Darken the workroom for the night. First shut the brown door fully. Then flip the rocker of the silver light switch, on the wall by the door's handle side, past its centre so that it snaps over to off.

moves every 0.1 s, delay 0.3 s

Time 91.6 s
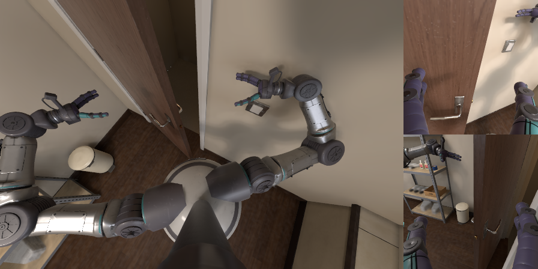C569 R528581318403520515514493599083t500450596i508549597m492549597e597606277 L420588311580525555558495419083t500550596i508451597m492451597e394590234

hold
R502499499500501499500t500504500i500496500m500496500 L501501501499498498500t500496500i500504500m500504500
R504498499501504498500t500505500i500495500m500495500 L502504502497494496500t500493500i500507500m500507500
R507496498502507497500 L504506503495491493500t500490500i500510500m500510500
R508495497502508496500t500504500i500496500m500496500 L505508503494489491500t500489500i500510500m500510500
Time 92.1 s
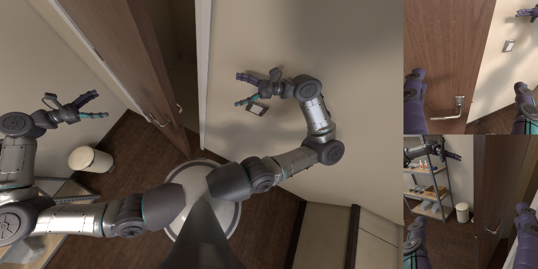C569 R528581318403521515514493599083t500451596i508548597m492548597e597606277 L420588311579524556559494419083t500549596i508452597m492452597e394591234

R509495498502508495500t500504500i500496500m500496500 L506510504493487490500t500491500i500511500m500511500
R510495498502509495500i500496500m500496500 L506509505493486489500t500493500i500511500m500511500
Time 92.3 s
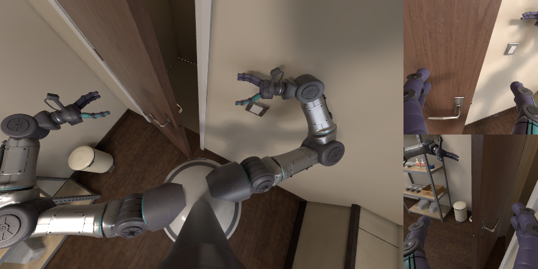C569 R530581317405522520519492598078t500455596i508544597m492544597e598607276 L421590312576523560564488424074t500543596i508458597m492458597e393592232

R511494497503510495500t500503500i500496500m500496500 L506509505493486489500t500495500i500511500m500511500
R511494497503511494500t500503500i500496500m500496500 L506510505492486489500t500495500i500504500m500504500
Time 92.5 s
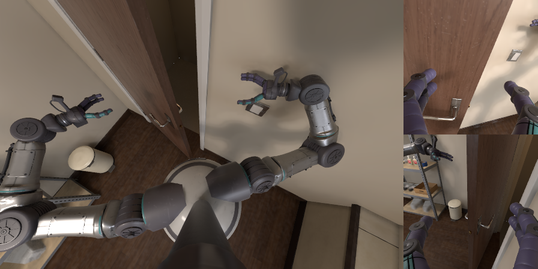C569 R532579317408526528526489596072t500458596i508541597m492541597e598607276 L422592313571520568571477433059t500536596i508466597m492466597e393594230

R512493497503511494500i500496500m500496500 L506510505492486489500t500494500i500504500m500504500
R512493497503512494500t500503500i500496500m500496500 L506510505493486489500t500499500i500501500m500501500
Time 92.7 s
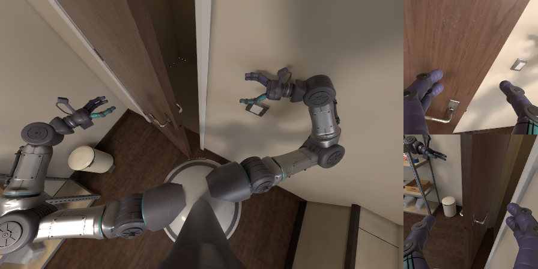C569 R534578317410528534531486594069t500459596i508540597m492540597e598608275 L423594314566519572574470440052t500534596i508471597m492471597e393595228

R513493497503512494500t500503500i500496500m500496500 L507510506493486489500t500495500i500509499m500509499
R513493496503512493500i500496500m500496500 L507510506492486489500t500502500i500502500m500502500
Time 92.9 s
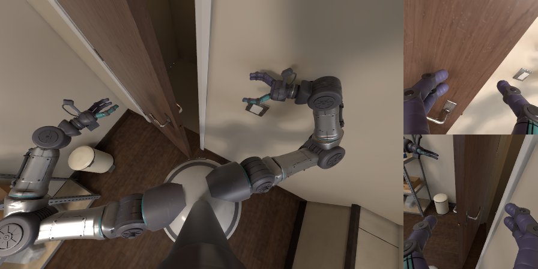C569 R536577316415532542538483591065t500461596i508537597m492537597e598607275 L424596315560518578577461450047t500531596i508472597m492472597e393596227

R513493496503513493500t500503500i500496500m500496500 L507510506492486490500t500498500
R513493497504513493500t500503500i500496500m500496500 L507509505492486489500t500497499i500501500m500501500
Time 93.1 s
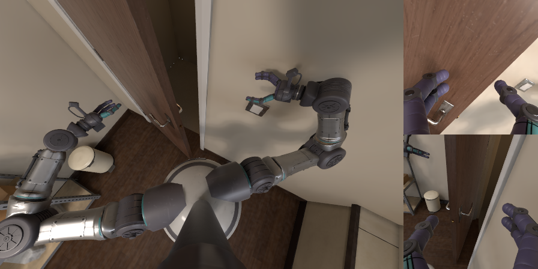C569 R539576316420534550545479587061t500462596i508535597m492535597e598607275 L426598317553518583578452460044t500530597i508475597m492475597e393595227

R513493497503512493500t500503500i500496500m500496500 L506509505492486489500i500498500m500498500
R513493497503512494500t500503500i500496500m500496500 L506510505492486489500
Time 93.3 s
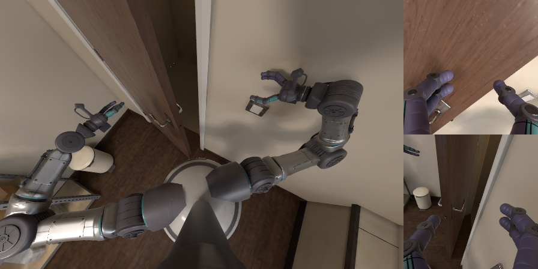C569 R542574315427537558552475581058t500464596i508533597m492533597e598606275 L427600318546519587578444472042t500529597i508476597m492476597e394591227

R512493497503512494500t500504500i500495500m500495500 L506510505492486489500i500498500m500498500e517465514
R512494497503512493500t500504500i500495500m500495500 L506510506493486489500e520466517
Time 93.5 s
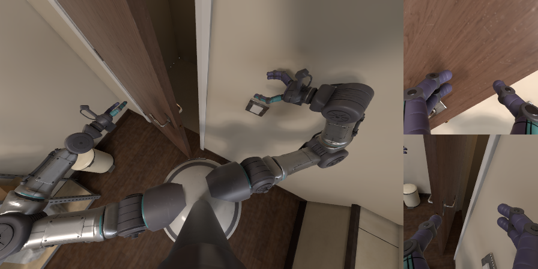C569 R545573314435539565558470576053t500466596i508530597m492530597e598604275 L428602319538521590575436483039t500526596i508477597m492477597e396584228

R512494497503512493500t500504500i500495500m500495500 L506509506493486489500e521471519
R512494497503512494500t500503500i500495500m500495500 L506509506492486489500e520475520
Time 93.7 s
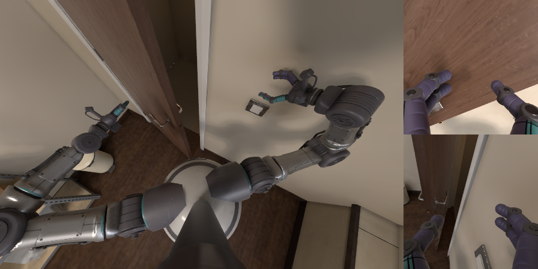C569 R548572314443540572563466570049t500467596i508528597m492528597e598603275 L429605320530524592571430495039t500526596i508475597m492475597e400576231

R511494497503511494500t500503500i500495500m500495500 L506509506492486490500e520479520
R510494497503510494500t500503500i500495500m500495500 L506510505492486490500e521482520
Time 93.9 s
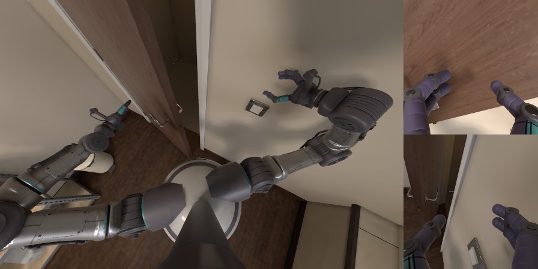C569 R551570313452541577567461563044t500470596i508525597m492525597e597601276 L431607322523526594565424506039t500526596i508475597m492475597e404570235

R509495498503509495500t500504500i500495500m500495500 L506509505493487490500
R509495498502509496500t500505500i500494500m500494500 L506508505494488490500
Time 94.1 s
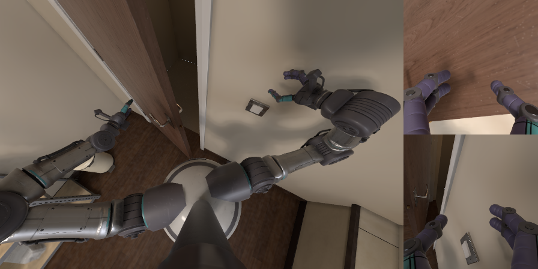C569 R553569313460542582570457556040t500472596i508522597m492522597e597600276 L432609323515531594557420517039t500526596i508475597m492475597e409565239

R508496498502508496500t500505500i500494500m500494500 L505507504494490492500
R506496498502507496500t500505500i500494500m500494500 L503505503495492494500
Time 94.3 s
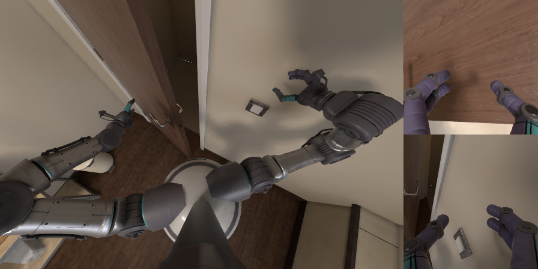C569 R555568312468541585572453550035t500473596i508520597m492520597e597598276 L433611324508535593549417527039t500526596i508475597m492475597e413562243

R504497499501505497500t500506500i500494500m500494500 L502503502497495496500
R502499499t500506500i500494500m500494500
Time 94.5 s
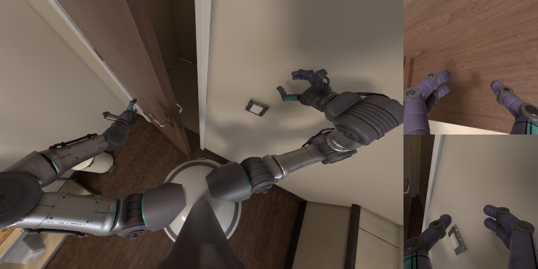C569 R557567312474541588574450545028t500477596i508516597m492516597e597597276 L434613325503539592541416534039t500526596i508475597m492475597e416560246

Rt500506500i500494500m500494500 L500500500500499500500
Rt500506500i500495500m500495500 L500500500
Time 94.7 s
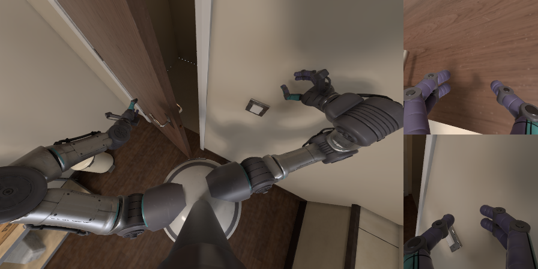C569 R558566312479541589574448542022t500479596i508513597m492513597e596596276 L434613325500541591537415538039t500526596i508475597m492475597e418559248

Rt500506500
Rt500506500
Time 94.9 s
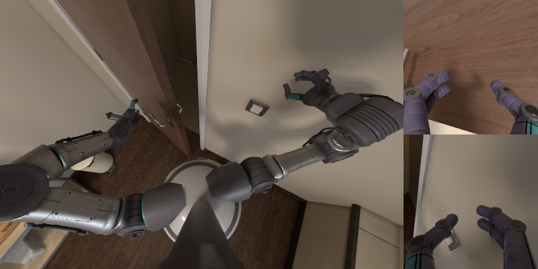C569 R559566311479541589574447541015t500483596i508510597m492510597e597596276 L434614326500541591537415538039t500526596i508475597m492475597e419559248

Rt500506500
R500501500t500505498i500496498m500496498 L500501500
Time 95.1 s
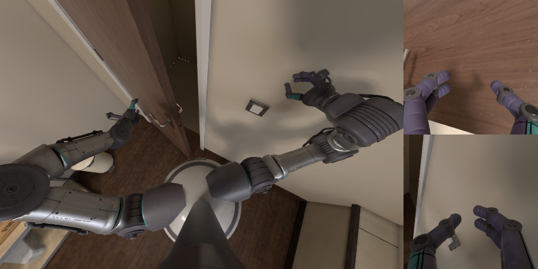C569 R559566311479541589574448541009t500487597i508507597m492507597e597596276 L434614326500541591537415538039t500526596i508475597m492475597e419559248

R500505500t500503500i500500499m500500499e500506500 L500505500e500506500
R500511500t500501500e500511500 L500511500e500512499
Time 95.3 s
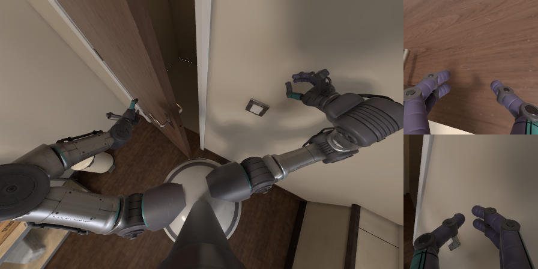C569 R559567311479541589574448541004t500491596i508506597m492506597e597596276 L434614326500541591537415538039t500526596i508475597m492475597e419559248

R500516500e500516500 L500516499e500517499
R500520500i500501501m500501501e500520500 L500520500e499520500
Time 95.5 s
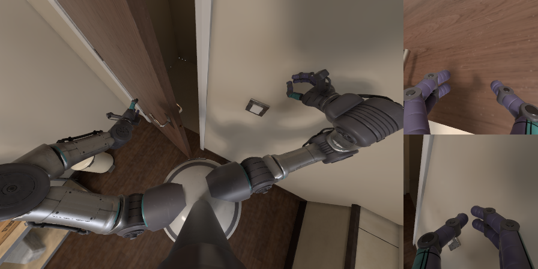C569 R559567311479541589574448541001t500493596i508505596m492505596e597596276 L434614326500541591537415538039t500526596i508475597m492475597e419559248

R500524500e501524500 L500524500e498523502
R500525500e501525499 L500525500e498524503
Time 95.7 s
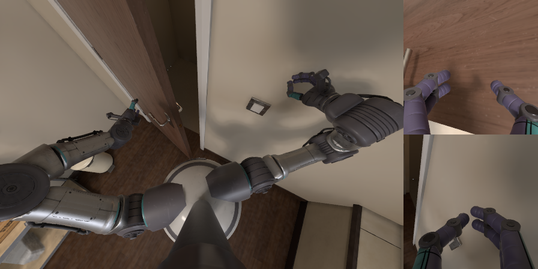C569 R559567312479541589574448541002t500493596i508506596m492506596e597596276 L434614326500541591537415538039t500526596i508475597m492475597e418559248

R500523500e501523499 L500523500e499522501
R500522499e500523500 L500522500e500522501
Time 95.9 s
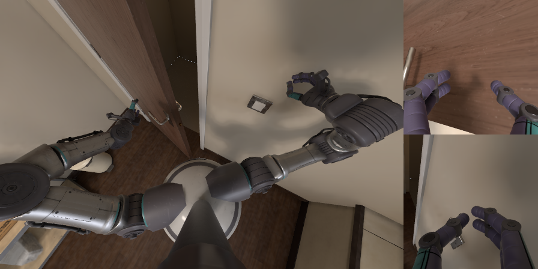C569 R559567312479541589574448541002t500493596i508507597m492507597e597597276 L434615326500541591537415538039t500526596i508475597m492475597e418560249

R500522499e500522500 L500522499e500522500
R500522500e500522500 L500522499e500522500
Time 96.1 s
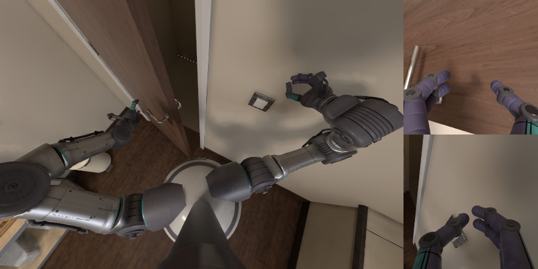C569 R559568312479541589574447541002t500493596i508507597m492507597e597598276 L434615326500541591537415538039t500526596i508475597m492475597e418560249

R500521500e500522500 L500521500e500521500
R500520500e500520500 L500520500e500520500
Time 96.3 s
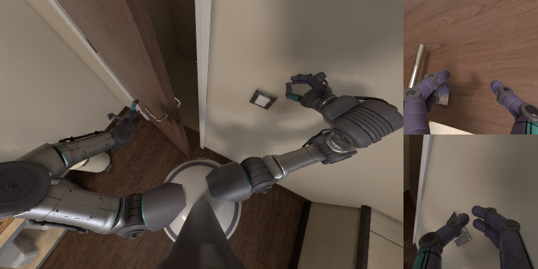C569 R559568311479541589574448541002t500493596i508507597m492507597e597598276 L434615326500541591537415538039t500526596i508475597m492475597e418560249

R500519500e500519500 L500519500e500519499
R500520500e500520500 L500519500e500520500
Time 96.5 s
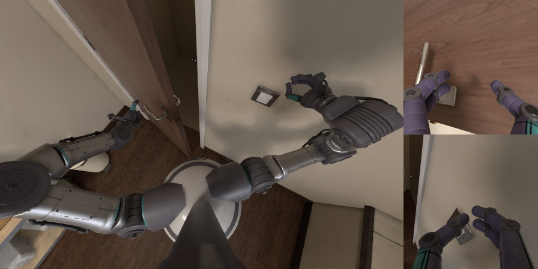C569 R559568311479541589574448541002t500493596i508507597m492507597e597598276 L434615325500541591537415538039t500526596i508475597m492475597e418560249

R500519500e500520500 L500519500e500520499
R500519500e500520500 L500520500e500520499
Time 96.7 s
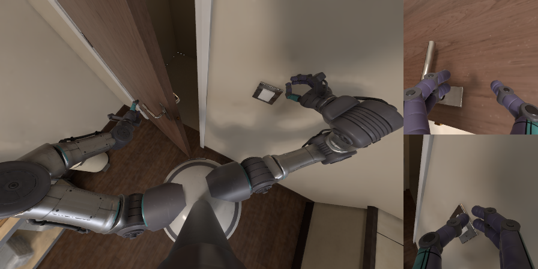C569 R559568312479541589574448541002t500493596i508507597m492507597e597598276 L434615325500541591537415538039t500526596i508475597m492475597e418560249

R499520499e500520500 L500520500e500521500
R500520500e500521500 L500520500e500520500
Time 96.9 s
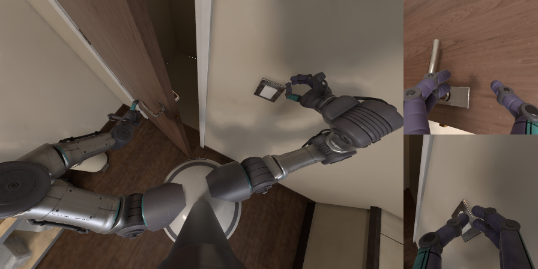C569 R559568312479541589574447541002t500493596i508507597m492507597e597597276 L434615326500541591537415538039t500526596i508475597m492475597e418559249

R500521500e500521500 L500521500e500520500
R500521500e500521500 L500521500e500521500
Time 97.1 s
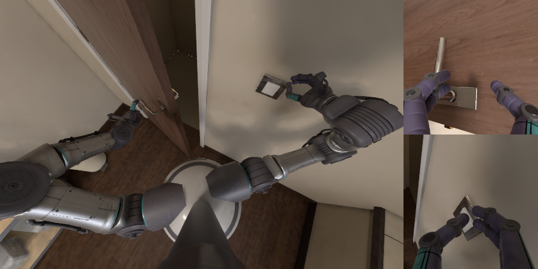C569 R559568311479541589574448541002t500493596i508507597m492507597e597598276 L434615326500541591537415538039t500526596i508475597m492475597e418560249

R500520500e500521500 L500520500e500521499
R500520500e500521501 L500520500e501520499
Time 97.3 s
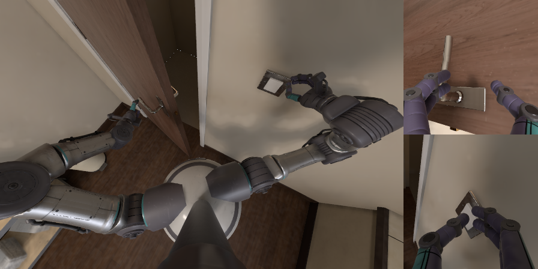C569 R559568312479541589574448541002t500493596i508507597m492507597e597598276 L434615326500541591537415538039t500526596i508475597m492475597e418560249

R500519499e500520501 L500519499e501520499
R500516500e499517501 L500516499e502518497
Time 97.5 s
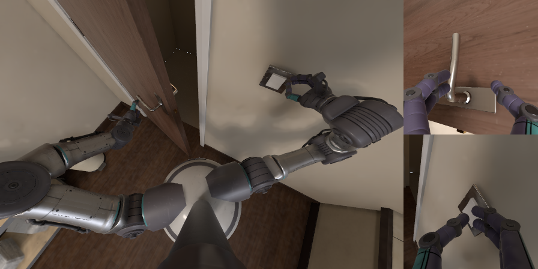C569 R559568312479541589574448541002t500493596i508507597m492507597e597597276 L434615326500541591537415538039t500526596i508475597m492475597e418560249

R500511500e499512501 L500511500e503514496
L500506500e502507498
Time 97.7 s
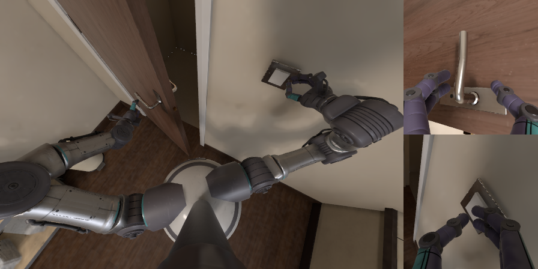C569 R559568311479541589574448541002t500493596i508507597m492507597e597596276 L434615325500541591537415538039t500526596i508475597m492475597e418559249

hold
R500501500
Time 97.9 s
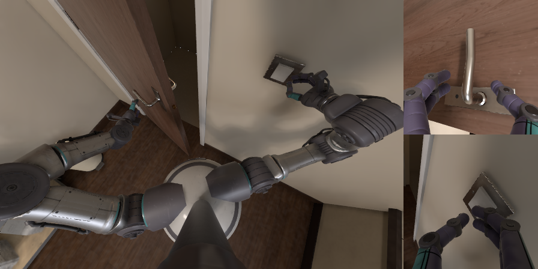C569 R559566312479541589574448541002t500493596i508507597m492507597e597596276 L434614326500541591537415538039t500526596i508475597m492475597e419559248

hold
hold
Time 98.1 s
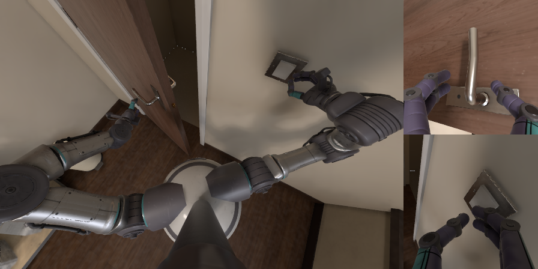C569 R559566312479541589574447541002t500493596i508507597m492507597e596596277 L434613325500541591537415538039t500526596i508475597m492475597e419559248

L500500501
L500503507
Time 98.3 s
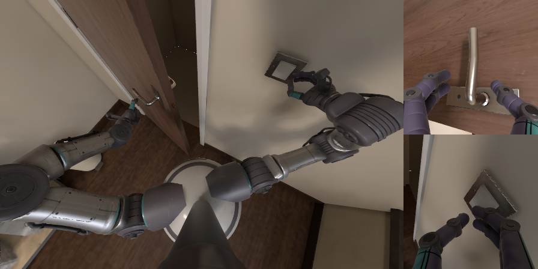C569 R559566312479541589574448541002t500493596i508507597m492507597e597596276 L434614325500541591537415538039t500526596i508475597m492475597e419559248

L500505515
L500507520
L499508522500500499500
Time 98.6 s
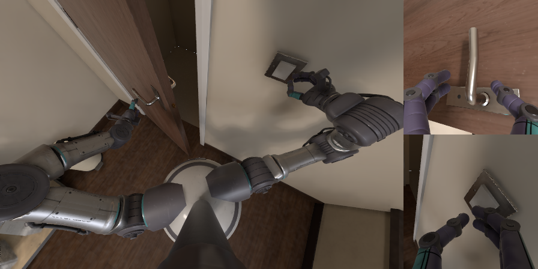C569 R559566312479541589574448541002t500493596i508507597m492507597e597596276 L434614326500541591537415538039t500526596i508475597m492475597e419559249

L499509523
L500510523t500499501i500502500m500502500
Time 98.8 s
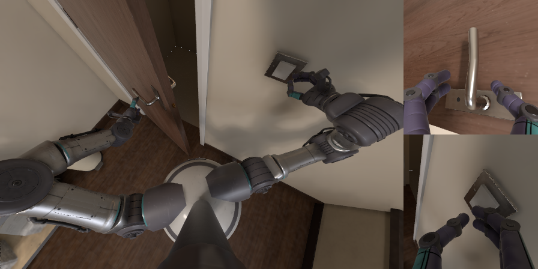C569 R559566312479541589574448541002t500493596i508507597m492507597e597596276 L435615330500541591537415538039t500526596i508475597m492475597e419561253

L500510521t500495501i500505500m500505500
L500509520t500492500i500509500m500509500
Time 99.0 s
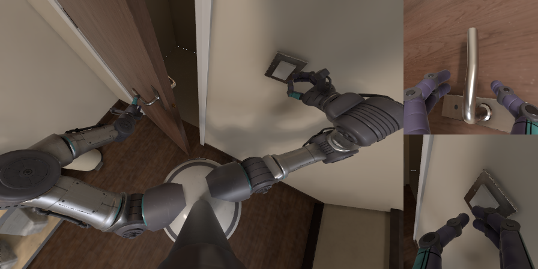C569 R559566312479541589574448541002t500493596i508507597m492507597e597596276 L434617335500541591536415538039t500526596i508475597m492475597e419563258

L500508518t500489500i500511500m500511500
L500507516t500489500i500512500m500512500
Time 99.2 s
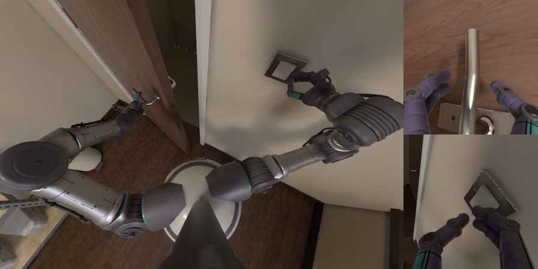C569 R559566312479541589574448541002t500493596i508507597m492507597e597596276 L435619340500541591536415538038t500525596i508476597m492476597e419565262

L501506513500500499500t500496499i500503499m500503499
L502506511500500498500t500487495i500510497m500510497
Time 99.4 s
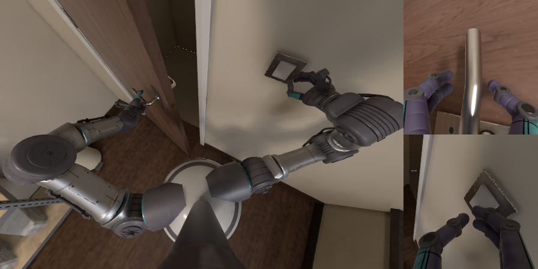C569 R559566312479541589574448541002t500493596i508507597m492507597e597596276 L435621344500541591536415538028t500520596i508481597m492481597e420568266

L504505509501499495500t500497500i500503500m500503500
R500500500 L506506508501498493500t500498500i500502500m500502500
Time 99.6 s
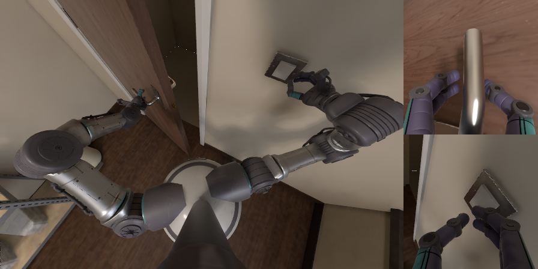C569 R559566312479541589574448541002t500493596i508507597m492507597e597596276 L435623347500541591536415538015t500514596i508487597m492487597e421570268

L507506508501498491500t500490496i500508497m500508497
L509506507501497490500t500500501i500501501m500501501
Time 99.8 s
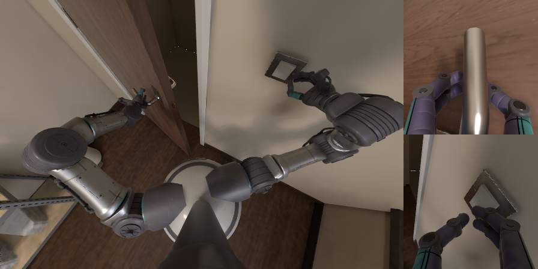C569 R559566312479541589574447541002t500493596i508507597m492507597e597596277 L435623349501541591534414538007t500508594i508490596m492490596e420571270

L510506507500497489500t500495498i500504499m500504499
L512506509499497488500t500491494i500508496m500508496
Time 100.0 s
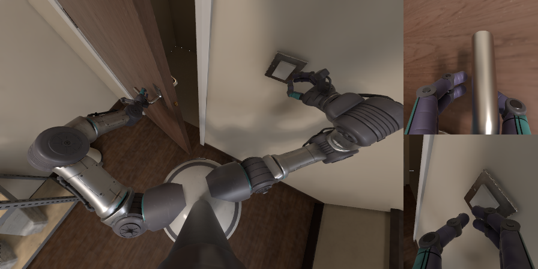C569 R559566311479541589574448541002t500493596i508507597m492507597e597596276 L437625351502540591528412538006t500508595i508491596m492491596e420573271

L514506510499496487500t500504502i500498501m500498501e507507511
L515507511499495486500t500508504
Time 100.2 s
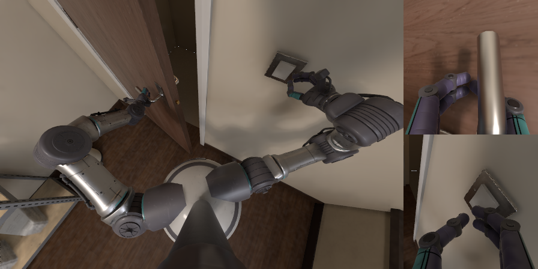C569 R559566312479541589574448541002t500493596i508507597m492507597e597596277 L439626353503540592520410538000t500505594i508494596m492494596e420575273

L516507512499494485500t500510505
L517507513499493484500t500506503
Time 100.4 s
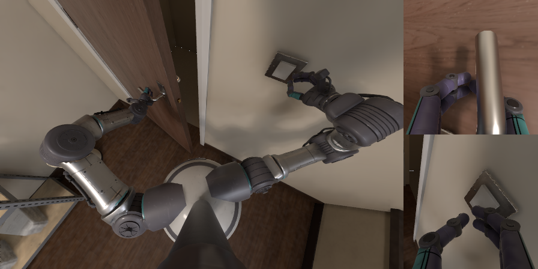C569 R559566312479541589574447541002t500493596i508507597m492507597e597596276 L441627354505540591511409540000t500502592i508497594m492497594e421577275

L518507513499493484500
L518507514499493484500
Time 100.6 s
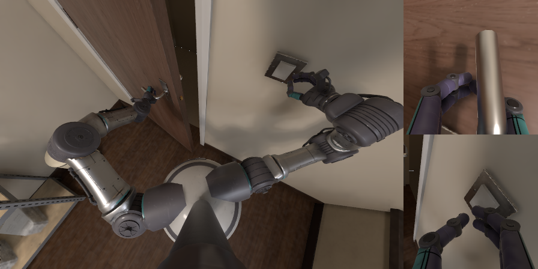C569 R559567311479541589574448541002t500493596i508507597m492507597e597596276 L445629358506541591497409541005t500510596i508493596m492493596e423579278

L518506514499492485500t500499500
L517505513500492486500t500498499
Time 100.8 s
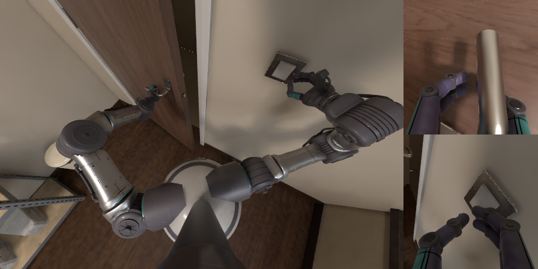C569 R559567311479541589574448541002t500493596i508507597m492507597e597596276 L448630360506541591487410542009t500512597i508492597m492492597e425582280

L515504513500492488500t500497499
L514504513501492489500t500496499
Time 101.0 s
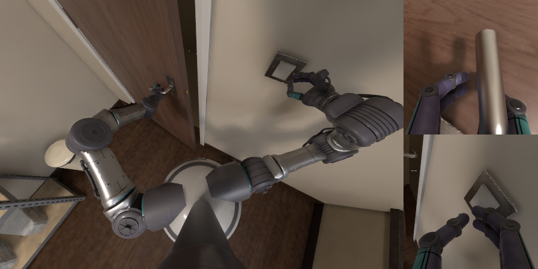C569 R559567311479541589574448541002t500493596i508507597m492507597e597596276 L452631363506542591474413542009t500513598i508492597m492492597e428584283

L514503513502492490500t500496499
L513503513502493492500t500496499
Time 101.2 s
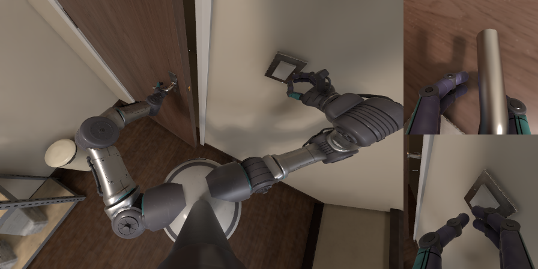C569 R559567311479541589574448541002t500493596i508507597m492507597e597596276 L456632366505542591461417540009t500512597i508492597m492492597e431586285

L511502513503493495500
L510500512504493497500t500497499
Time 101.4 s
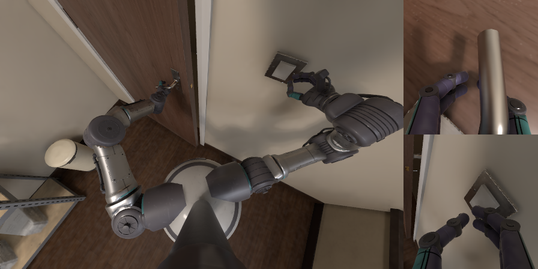C569 R559567311479541589574447541002t500493596i508507597m492507597e597596276 L458632369503541591455419538007t500511597i508492597m492492597e434589287

L508500511504494498500t500497499
L507500510504495498500
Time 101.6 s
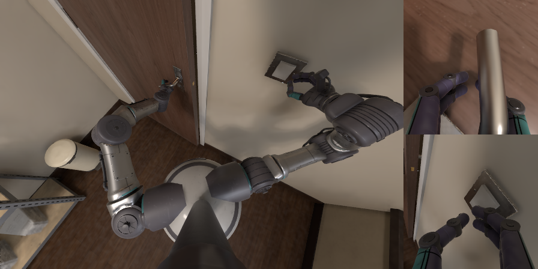C569 R559567311479541589574448541002t500493596i508507597m492507597e597596276 L460632371501540592449421535006t500510597i508492597m492492597e437591289

L506500508504496499500t500498499
L505500505503497499500
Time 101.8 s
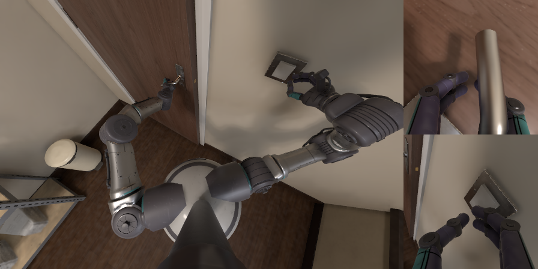C569 R559567311479541589574448541002t500493596i508507597m492507597e597596276 L462632374497537593445422530005t500509596i508492597m492492597e440593290

L503500503
L502501501501499500500
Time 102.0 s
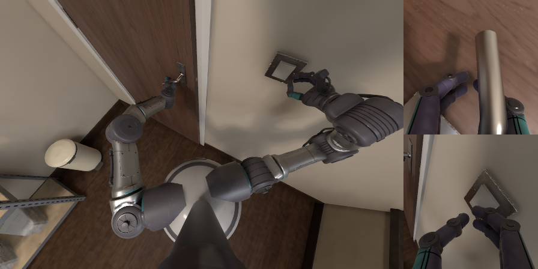C569 R559567311479541589574448541002t500493596i508507597m492507597e597596276 L463632376494535594443422526004t500508596i508492597m492492597e442595291

hold
L501501499t500499500
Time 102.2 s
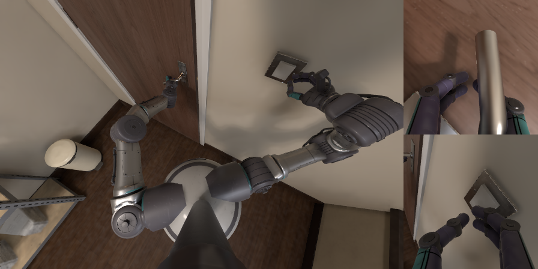C569 R559567311479541589574448541002t500493596i508507597m492507597e597596276 L464632377493534594442422524004t500508595i508492597m492492597e443596291

Lt500500501
hold
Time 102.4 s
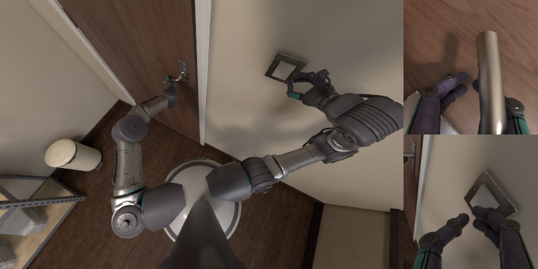C569 R559567311479541589574448541002t500493596i508507597m492507597e597596276 L464632377493534594442422524004t500508595i508492597m492492597e443596291

L501501500
L502501502500499501500
L504501504t500499499
L505502505501499501500
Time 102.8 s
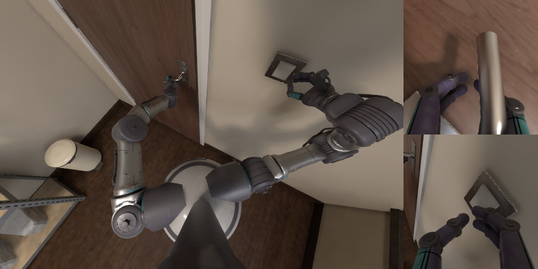C569 R559567311479541589574448541002t500493596i508507597m492507597e597596276 L464632377493534594442422524005t500509596i508492597m492492597e443596291

L504502505
L504502504500499501500t500498499
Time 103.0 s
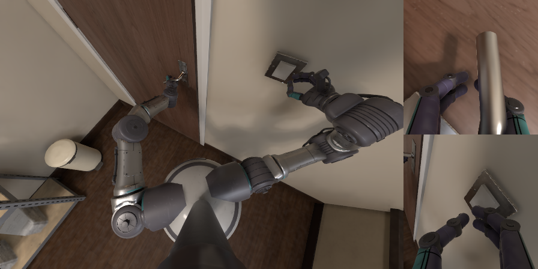C569 R559567312479541589574447541002t500493596i508507597m492507597e597596277 L464632378492534594442422523005t500509597i508492597m492492597e445597292

L504501505
L504501505501499500500t500498500
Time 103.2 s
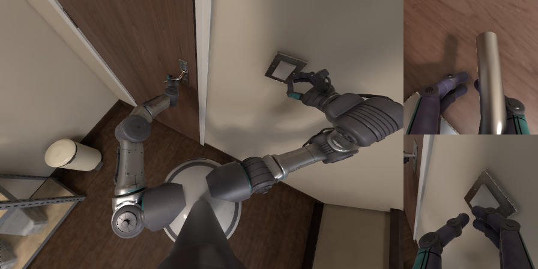C569 R559567311479541589574448541002t500493596i508507597m492507597e597596276 L465632379491533594442421523006t500509596i508492597m492492597e446598292

L504501505501499500500
L505502506500499501500
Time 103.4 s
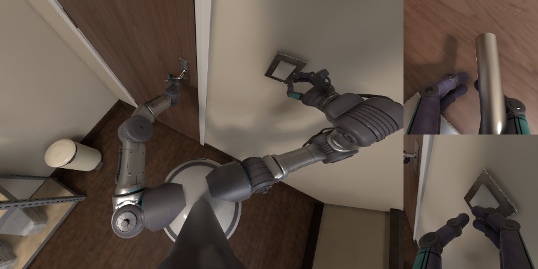C569 R559567312479541589574447541002t500493596i508507597m492507597e597596276 L465632380490534594442421523005t500509596i508492597m492492597e448599292

L506502507500499501500
L501501499500500500500
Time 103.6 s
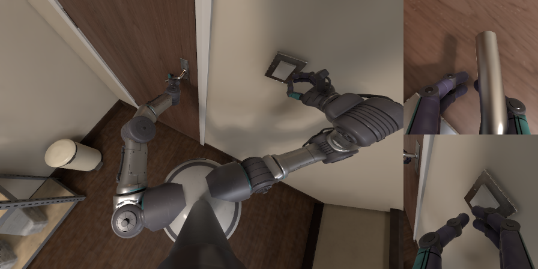C569 R559567312479541589574447541002t500493596i508507597m492507597e597596277 L466632381490533594442422521005t500509596i508492597m492492597e450600293

hold
hold
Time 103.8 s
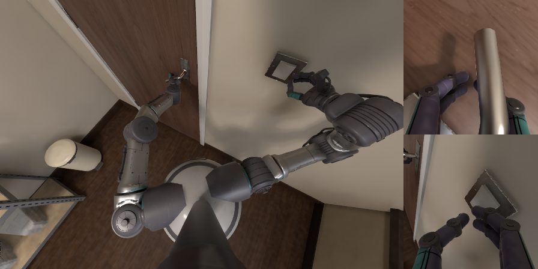C569 R559566312479541589574447541002t500493596i508507597m492507597e597596277 L466632382490533594442421521005t500508596i508492597m492492597e451601293

hold
L502501501
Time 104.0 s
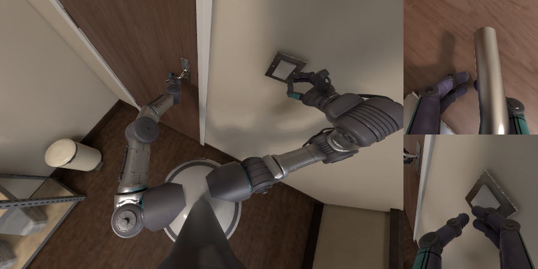C569 R559567311479541589574447541002t500493596i508507597m492507597e597596276 L466632381491533594442422521005t500508596i508492597m492492597e449600292

hold
L502500500501500504500t500502500i500497500m500497500
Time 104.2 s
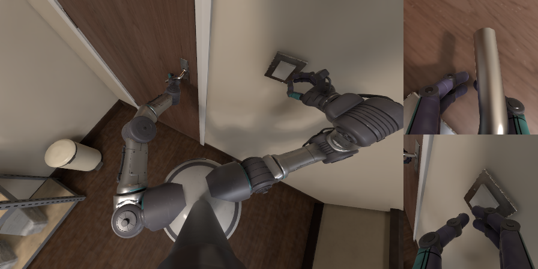C569 R559567312479541589574447541002t500493596i508507597m492507597e597596277 L466632381490533594442422521005t500508596i508492597m492492597e449600292

L499497501503500511500t500507500i500493500m500493500
L497493501505501516500t500512500i500490500m500490500
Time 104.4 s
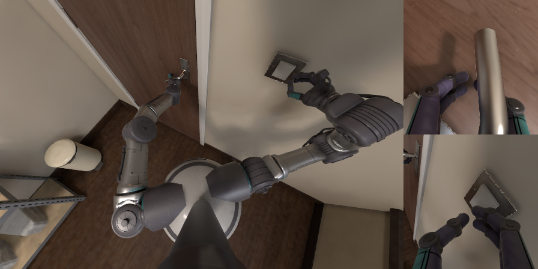C569 R559567312479541589574447541002t500493596i508507597m492507597e597596277 L466632381490533594442422521005t500508596i508492597m492492597e449600292

L497491502505501518500t500515499i500489500m500489500
L497491502505501518500t500517498i500488500m500488500
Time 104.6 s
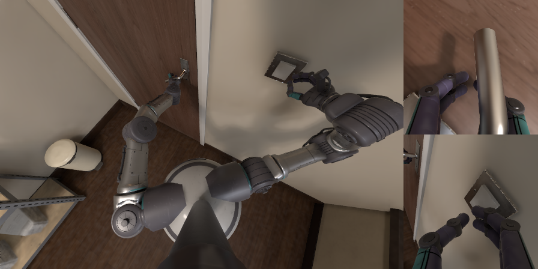C569 R559567312479541589574447541002t500493596i508507597m492507597e597596276 L465632381489532594445419521007t500510596i508491597m492491597e450600292

L497491502505501517500t500514498
L498492502504501516500
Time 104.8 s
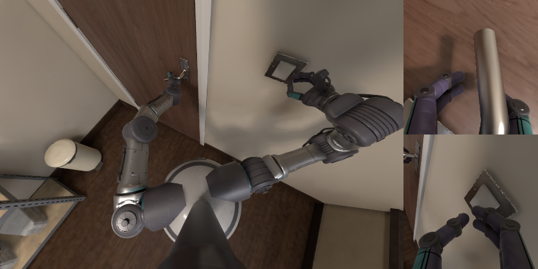C569 R559567312479541589574447541002t500493596i508507597m492507597e597596276 L464630381487526596455413518021t500517596i508485597m492485597e450599292

L498493501503500515500t500504500
L499494501501500513500t500500501
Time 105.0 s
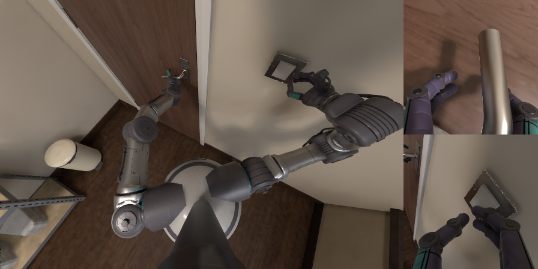C569 R559567312479541589574447541002t500493596i508507597m492507597e597596277 L463628382485521597466407515038t500528595i508479597m492479597e451599292

L499495501500500511500t500498501
L499496500499501509500t500496501
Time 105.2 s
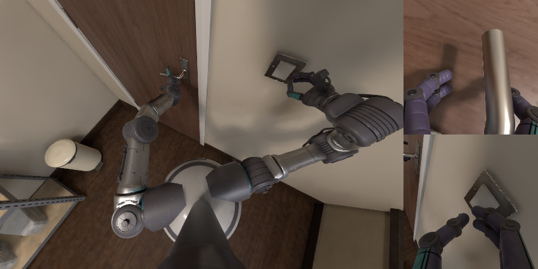C569 R559567312479541589574447541002t500493596i508507597m492507597e597596277 L463626382483517597477404513046t500533594i508476597m492476597e451598292

L499497500499501508500t500495501
L500498501499500508500t500495501
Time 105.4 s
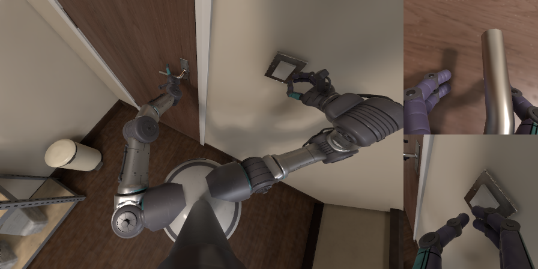C569 R559567312479541589574448541002t500493596i508507597m492507597e597596276 L462625382482515597485402512047t500533595i508475597m492475597e452598292

L500497501499500507500t500496501
L500497500499500507500t500496500
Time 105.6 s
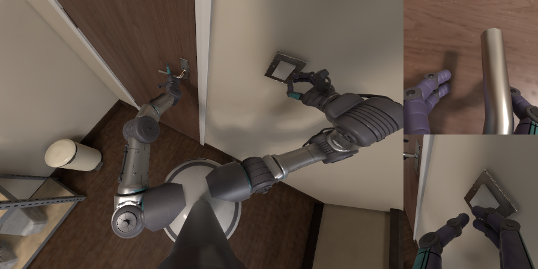C569 R559567312479541589574448541002t500493596i508507597m492507597e597596276 L462624382482514597491401513045t500531595i508475597m492475597e452597292

L499497500499500507500t500497500
L499498500500500505500
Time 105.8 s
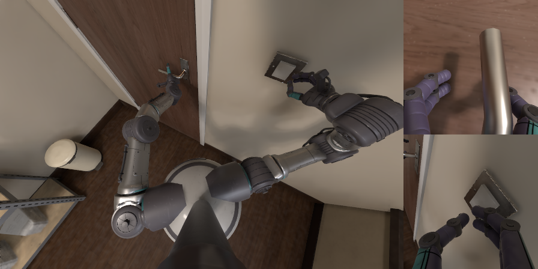C569 R559567312479541589574447541002t500493596i508507597m492507597e597596276 L462623382482514597497401513042t500528596i508475597m492475597e452597292

L500498500
hold
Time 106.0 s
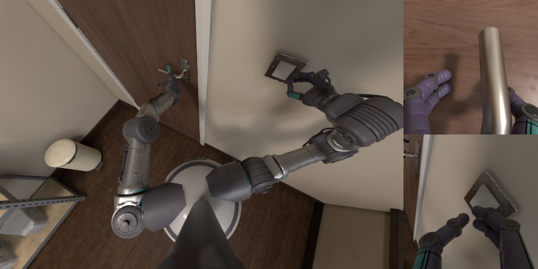C569 R559567312479541589574448541002t500493596i508507597m492507597e597596276 L462623382481513597503401514039t500526596i508475597m492475597e452596292

hold
R500500501 L502497492
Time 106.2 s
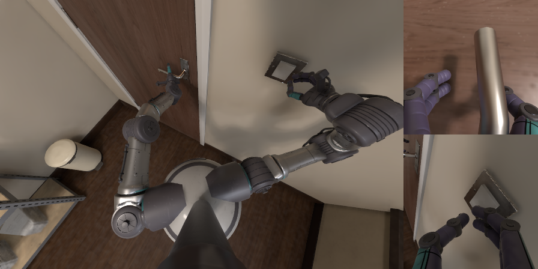C569 R559567312479541589574448541002t500493596i508507597m492507597e597596276 L462623382481513597505401514039t500525596i508475597m492475597e452596292

R500501504 L503495484t500501500i500498500m500498500
R500503506 L505493476t500505500i500495500m500495500
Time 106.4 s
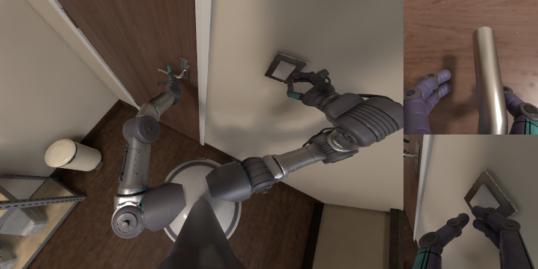C569 R559567311479541589574448541002t500493596i508507597m492507597e597596276 L462622382481512597505401513038t500525596i508475597m492475597e453596292

R500504509 L506491471t500509500i500492500m500492500
R500504511 L506492467t500511500i500490500m500490500
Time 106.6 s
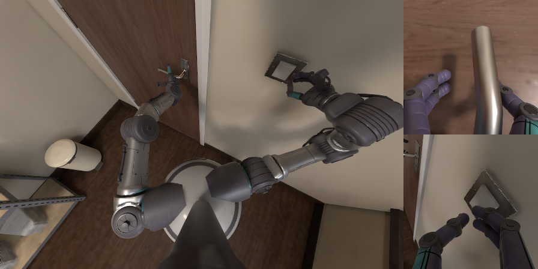C569 R559567312479541589574448541002t500493596i508507597m492507597e597596276 L462622379481512597505401514039t500525596i508475597m492475597e451592291

R500504512 L504492465t500512500i500489500m500489500
R500505513 L501492464t500512500i500488500m500488500e494473486
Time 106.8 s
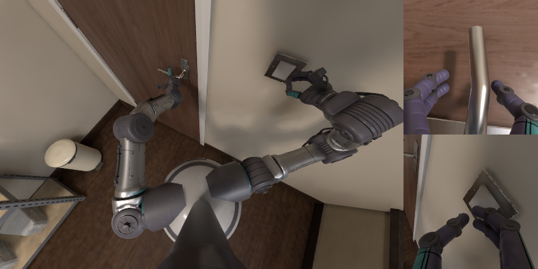C569 R559568314479541589574448541002t500493596i508507597m492507597e597597276 L464620373481513597505401514047t500529596i508471597m492471597e449586289

R500504513 L498492464t500512500i500488500m500488500
R500504511 L496493467i500490500m500490500
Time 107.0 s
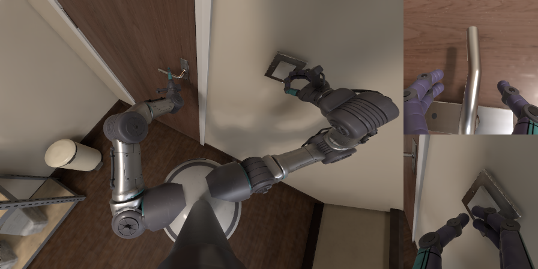C569 R559569317479541589574448542002t500493596i508507597m492507597e597598277 L464618365481513597505401514060t500536596i508465597m492465597e447580286

R500504510 L494494472t500506500
R500502507 L494495479
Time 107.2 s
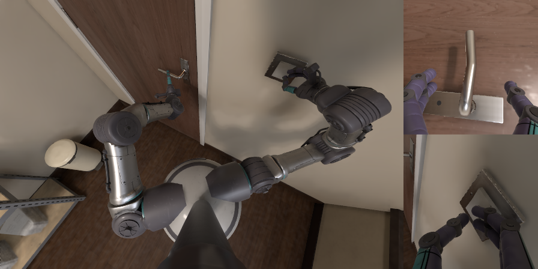C569 R559570320479541589574448541002t500493596i508507597m492507597e597599277 L464617358481513597505401514076t500544596i508457597m492457597e446575283

R500501505 L495496484
L497497491
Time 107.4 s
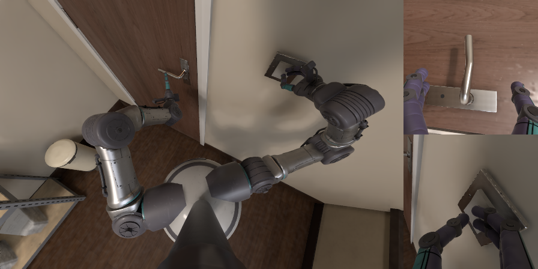C569 R559571322479541589574447541002t500493596i508507597m492507597e597600277 L463615351481513597505401514083t500548596i508451597m492451597e443571280

hold
L500500500
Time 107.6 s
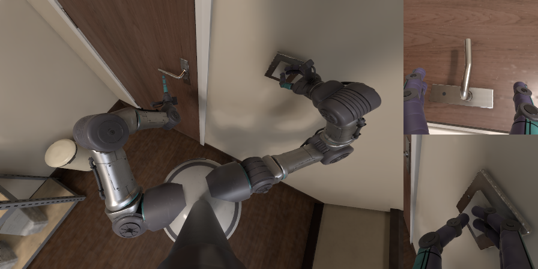C569 R559571323479541589574448541002t500493596i508507597m492507597e597600277 L462614348481513597505401514083t500550596i508451597m492451597e442569278

hold
R499500500500499500500
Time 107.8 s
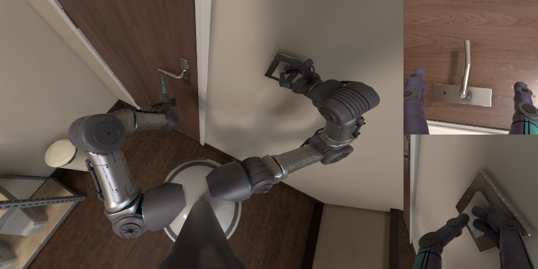C569 R559571323479541589574448541002t500493596i508507597m492507597e597600277 L461614347481513597505401514083t500550596i508451597m492451597e442569278

R499501502
R499502504
R500502505
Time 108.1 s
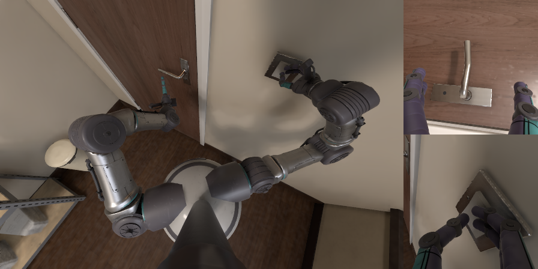C569 R559571323479541589574448542002t500493596i508507597m492507597e597600277 L461614347481513597505401514083t500550596i508451597m492451597e442569278

R500501505
R500501505
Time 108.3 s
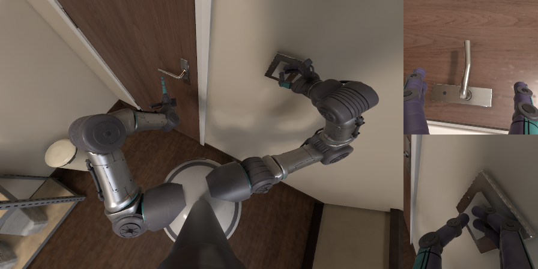C569 R559572324478541589574448542002t500493596i508507597m492507597e597600277 L461614347481513597505401514083t500550596i508451597m492451597e442569278

R501501506
R502500506
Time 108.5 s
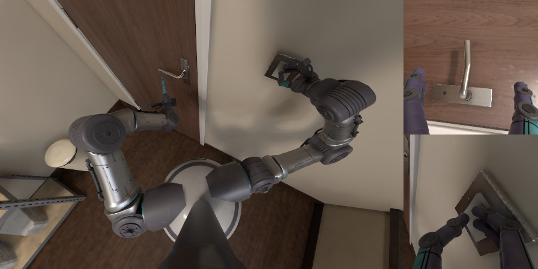C569 R559572325479541589574448542002t500493596i508507597m492506597e597600277 L461614347481513597505401514083t500550596i508451597m492451597e442569278

R503500505
R503500506
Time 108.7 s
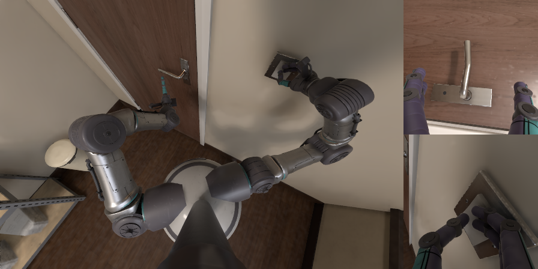C569 R559572327478541589574448542002t500493596i508507597m492505597e597600277 L461614347481513597505401514083t500550596i508451597m492451597e442569278

R500500501m500505502
Rm500508503
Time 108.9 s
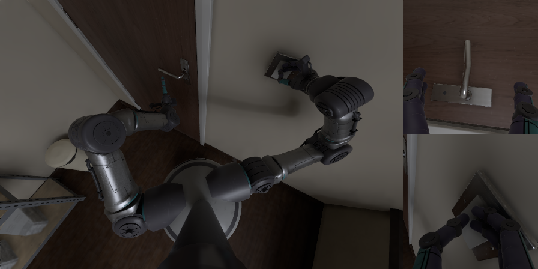C569 R559572327479541589574447542000t500493596i508507597m492502595e597601277 L461614347481513597505401514083t500550596i508451597m492451597e442569279

Rm500508503
Rm500509503
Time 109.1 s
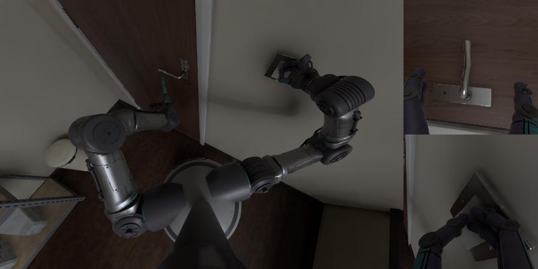C569 R559572327479541589574447542000t500493596i508506597m492501595e597600277 L462614347481513597505401514083t500550596i508451597m492451597e442569279

Rm500509503
Rm500510503
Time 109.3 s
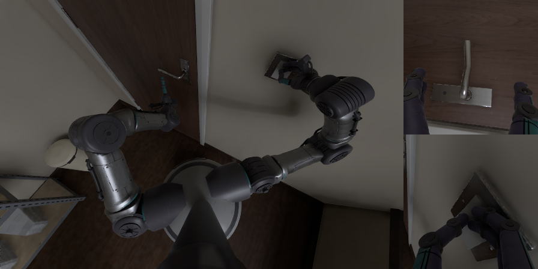C569 R559572327479541589574448542000t500493596i508506597m492502596e597600277 L461614347481513597505401514083t500550596i508451597m492451597e442569278

hold
R499500498m500511503
R496500493m500512503
R494499485t500497500i500503500m500514501
R493497477t500493500i500507500
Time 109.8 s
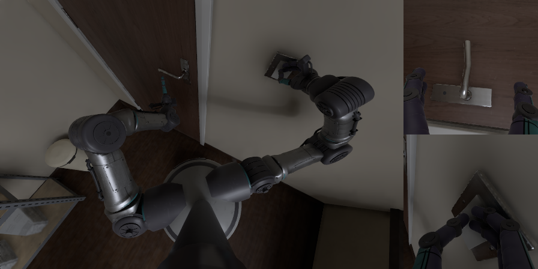C569 R559572327479541589574448542001t500493596i508506597m492503596e597600277 L461614347481513597505401514083t500550596i508451597m492451597e442569278

R494494471t500490500i500510500m500505499
R495493467t500489500i500512500m500504499
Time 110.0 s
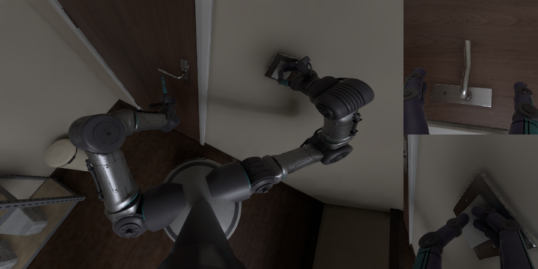C569 R558572325479541589574448542005t500493596i508506597m492511598e597600277 L461614347481513597505401514083t500550596i508451597m492451597e442569278

R497493470t500489500i500512500m500506499
R499493477t500489500i500512500m500509500
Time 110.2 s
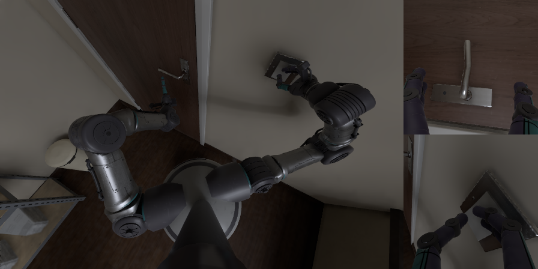C569 R557571320479541589574448542013t500489596i508510597m492517598e597599277 L461614347481513597505401514083t500550596i508451597m492451597e442569278

R500495486t500488500i500512500m500511500
Rt500488500i500512500m500512500
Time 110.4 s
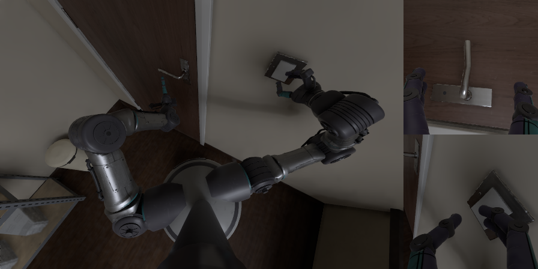C569 R556570312479541589574447542024t500482596i508517597m492519597e597597276 L461614347481513597505401514083t500550596i508451597m492451597e442569278

R500499499t500488500i500512500m500512500
Rt500488499i500512499m500512499
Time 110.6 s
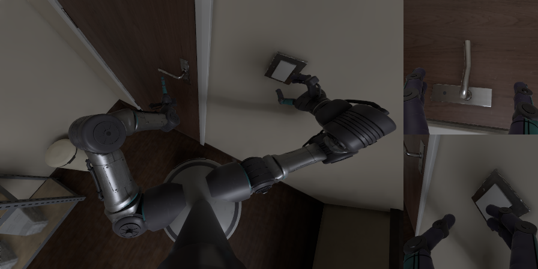C569 R555568308479541589574447542037t500476596i508524597m492524597e597596276 L461614347481513597505401514083t500550596i508451597m492451597e442569278

Rt500488499i500512499m500512499
Rt500488500i500512500m500512500
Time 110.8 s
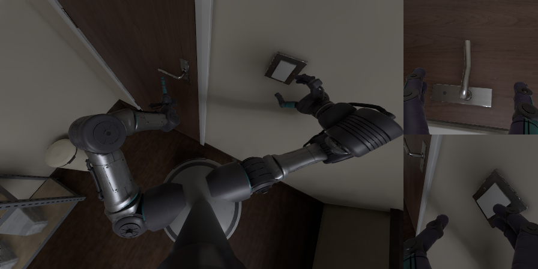C569 R555568308478541589574448542051t500468597i508531597m492531597e597595276 L461614347481513597505401514083t500550596i508451597m492451597e442569278

Rt500491500i500510500m500509500
Rm500505500
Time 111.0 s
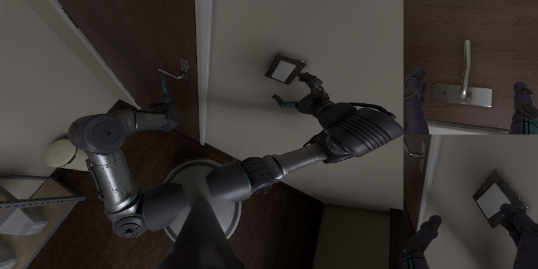C569 R555568308478541589574448542065t500461596i508538597m492538597e596595276 L461614347481513597505401514083t500550596i508451597m492451597e442569278

hold
hold
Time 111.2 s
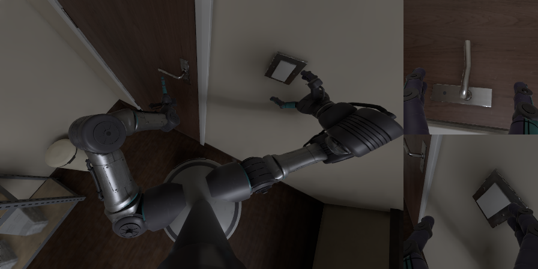C569 R555568308478541589574448542082t500453596i508546597m492546597e596595276 L461614347481513597505401514083t500550596i508451597m492451597e442569278

hold
hold
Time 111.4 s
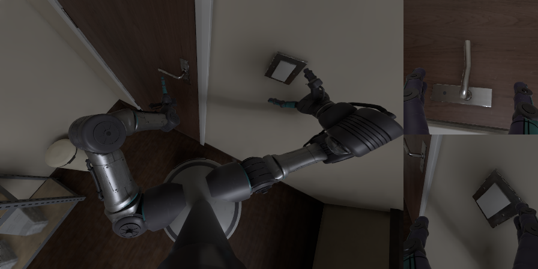C569 R555568308478541589574448542083t500450596i508550597m492549597e596595276 L461614347481513597505401514083t500550596i508451597m492451597e442569278

hold
hold
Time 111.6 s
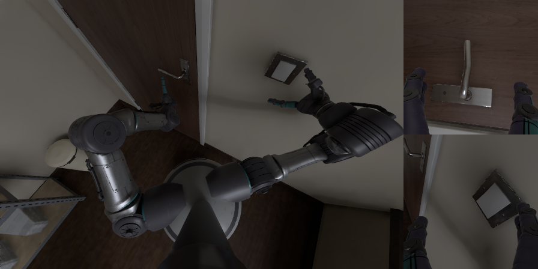C569 R555568308478541589574448542083t500450596i508550597m492549597e596595276 L461614347481513597505401514083t500550596i508451597m492451597e442569278

hold
hold
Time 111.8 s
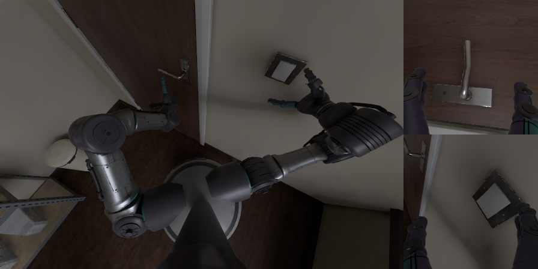C569 R555568308478541589574448542083t500450596i508550597m492549597e596595276 L461614347481513597505401514083t500550596i508451597m492451597e442569278

hold
hold
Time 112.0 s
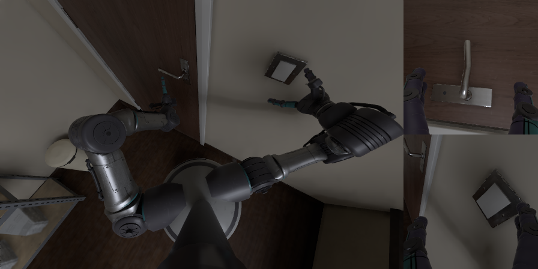C569 R555568308478541589574448542083t500450596i508550597m492549597e596595276 L461614347481513597505401514083t500550596i508451597m492451597e442569278

done
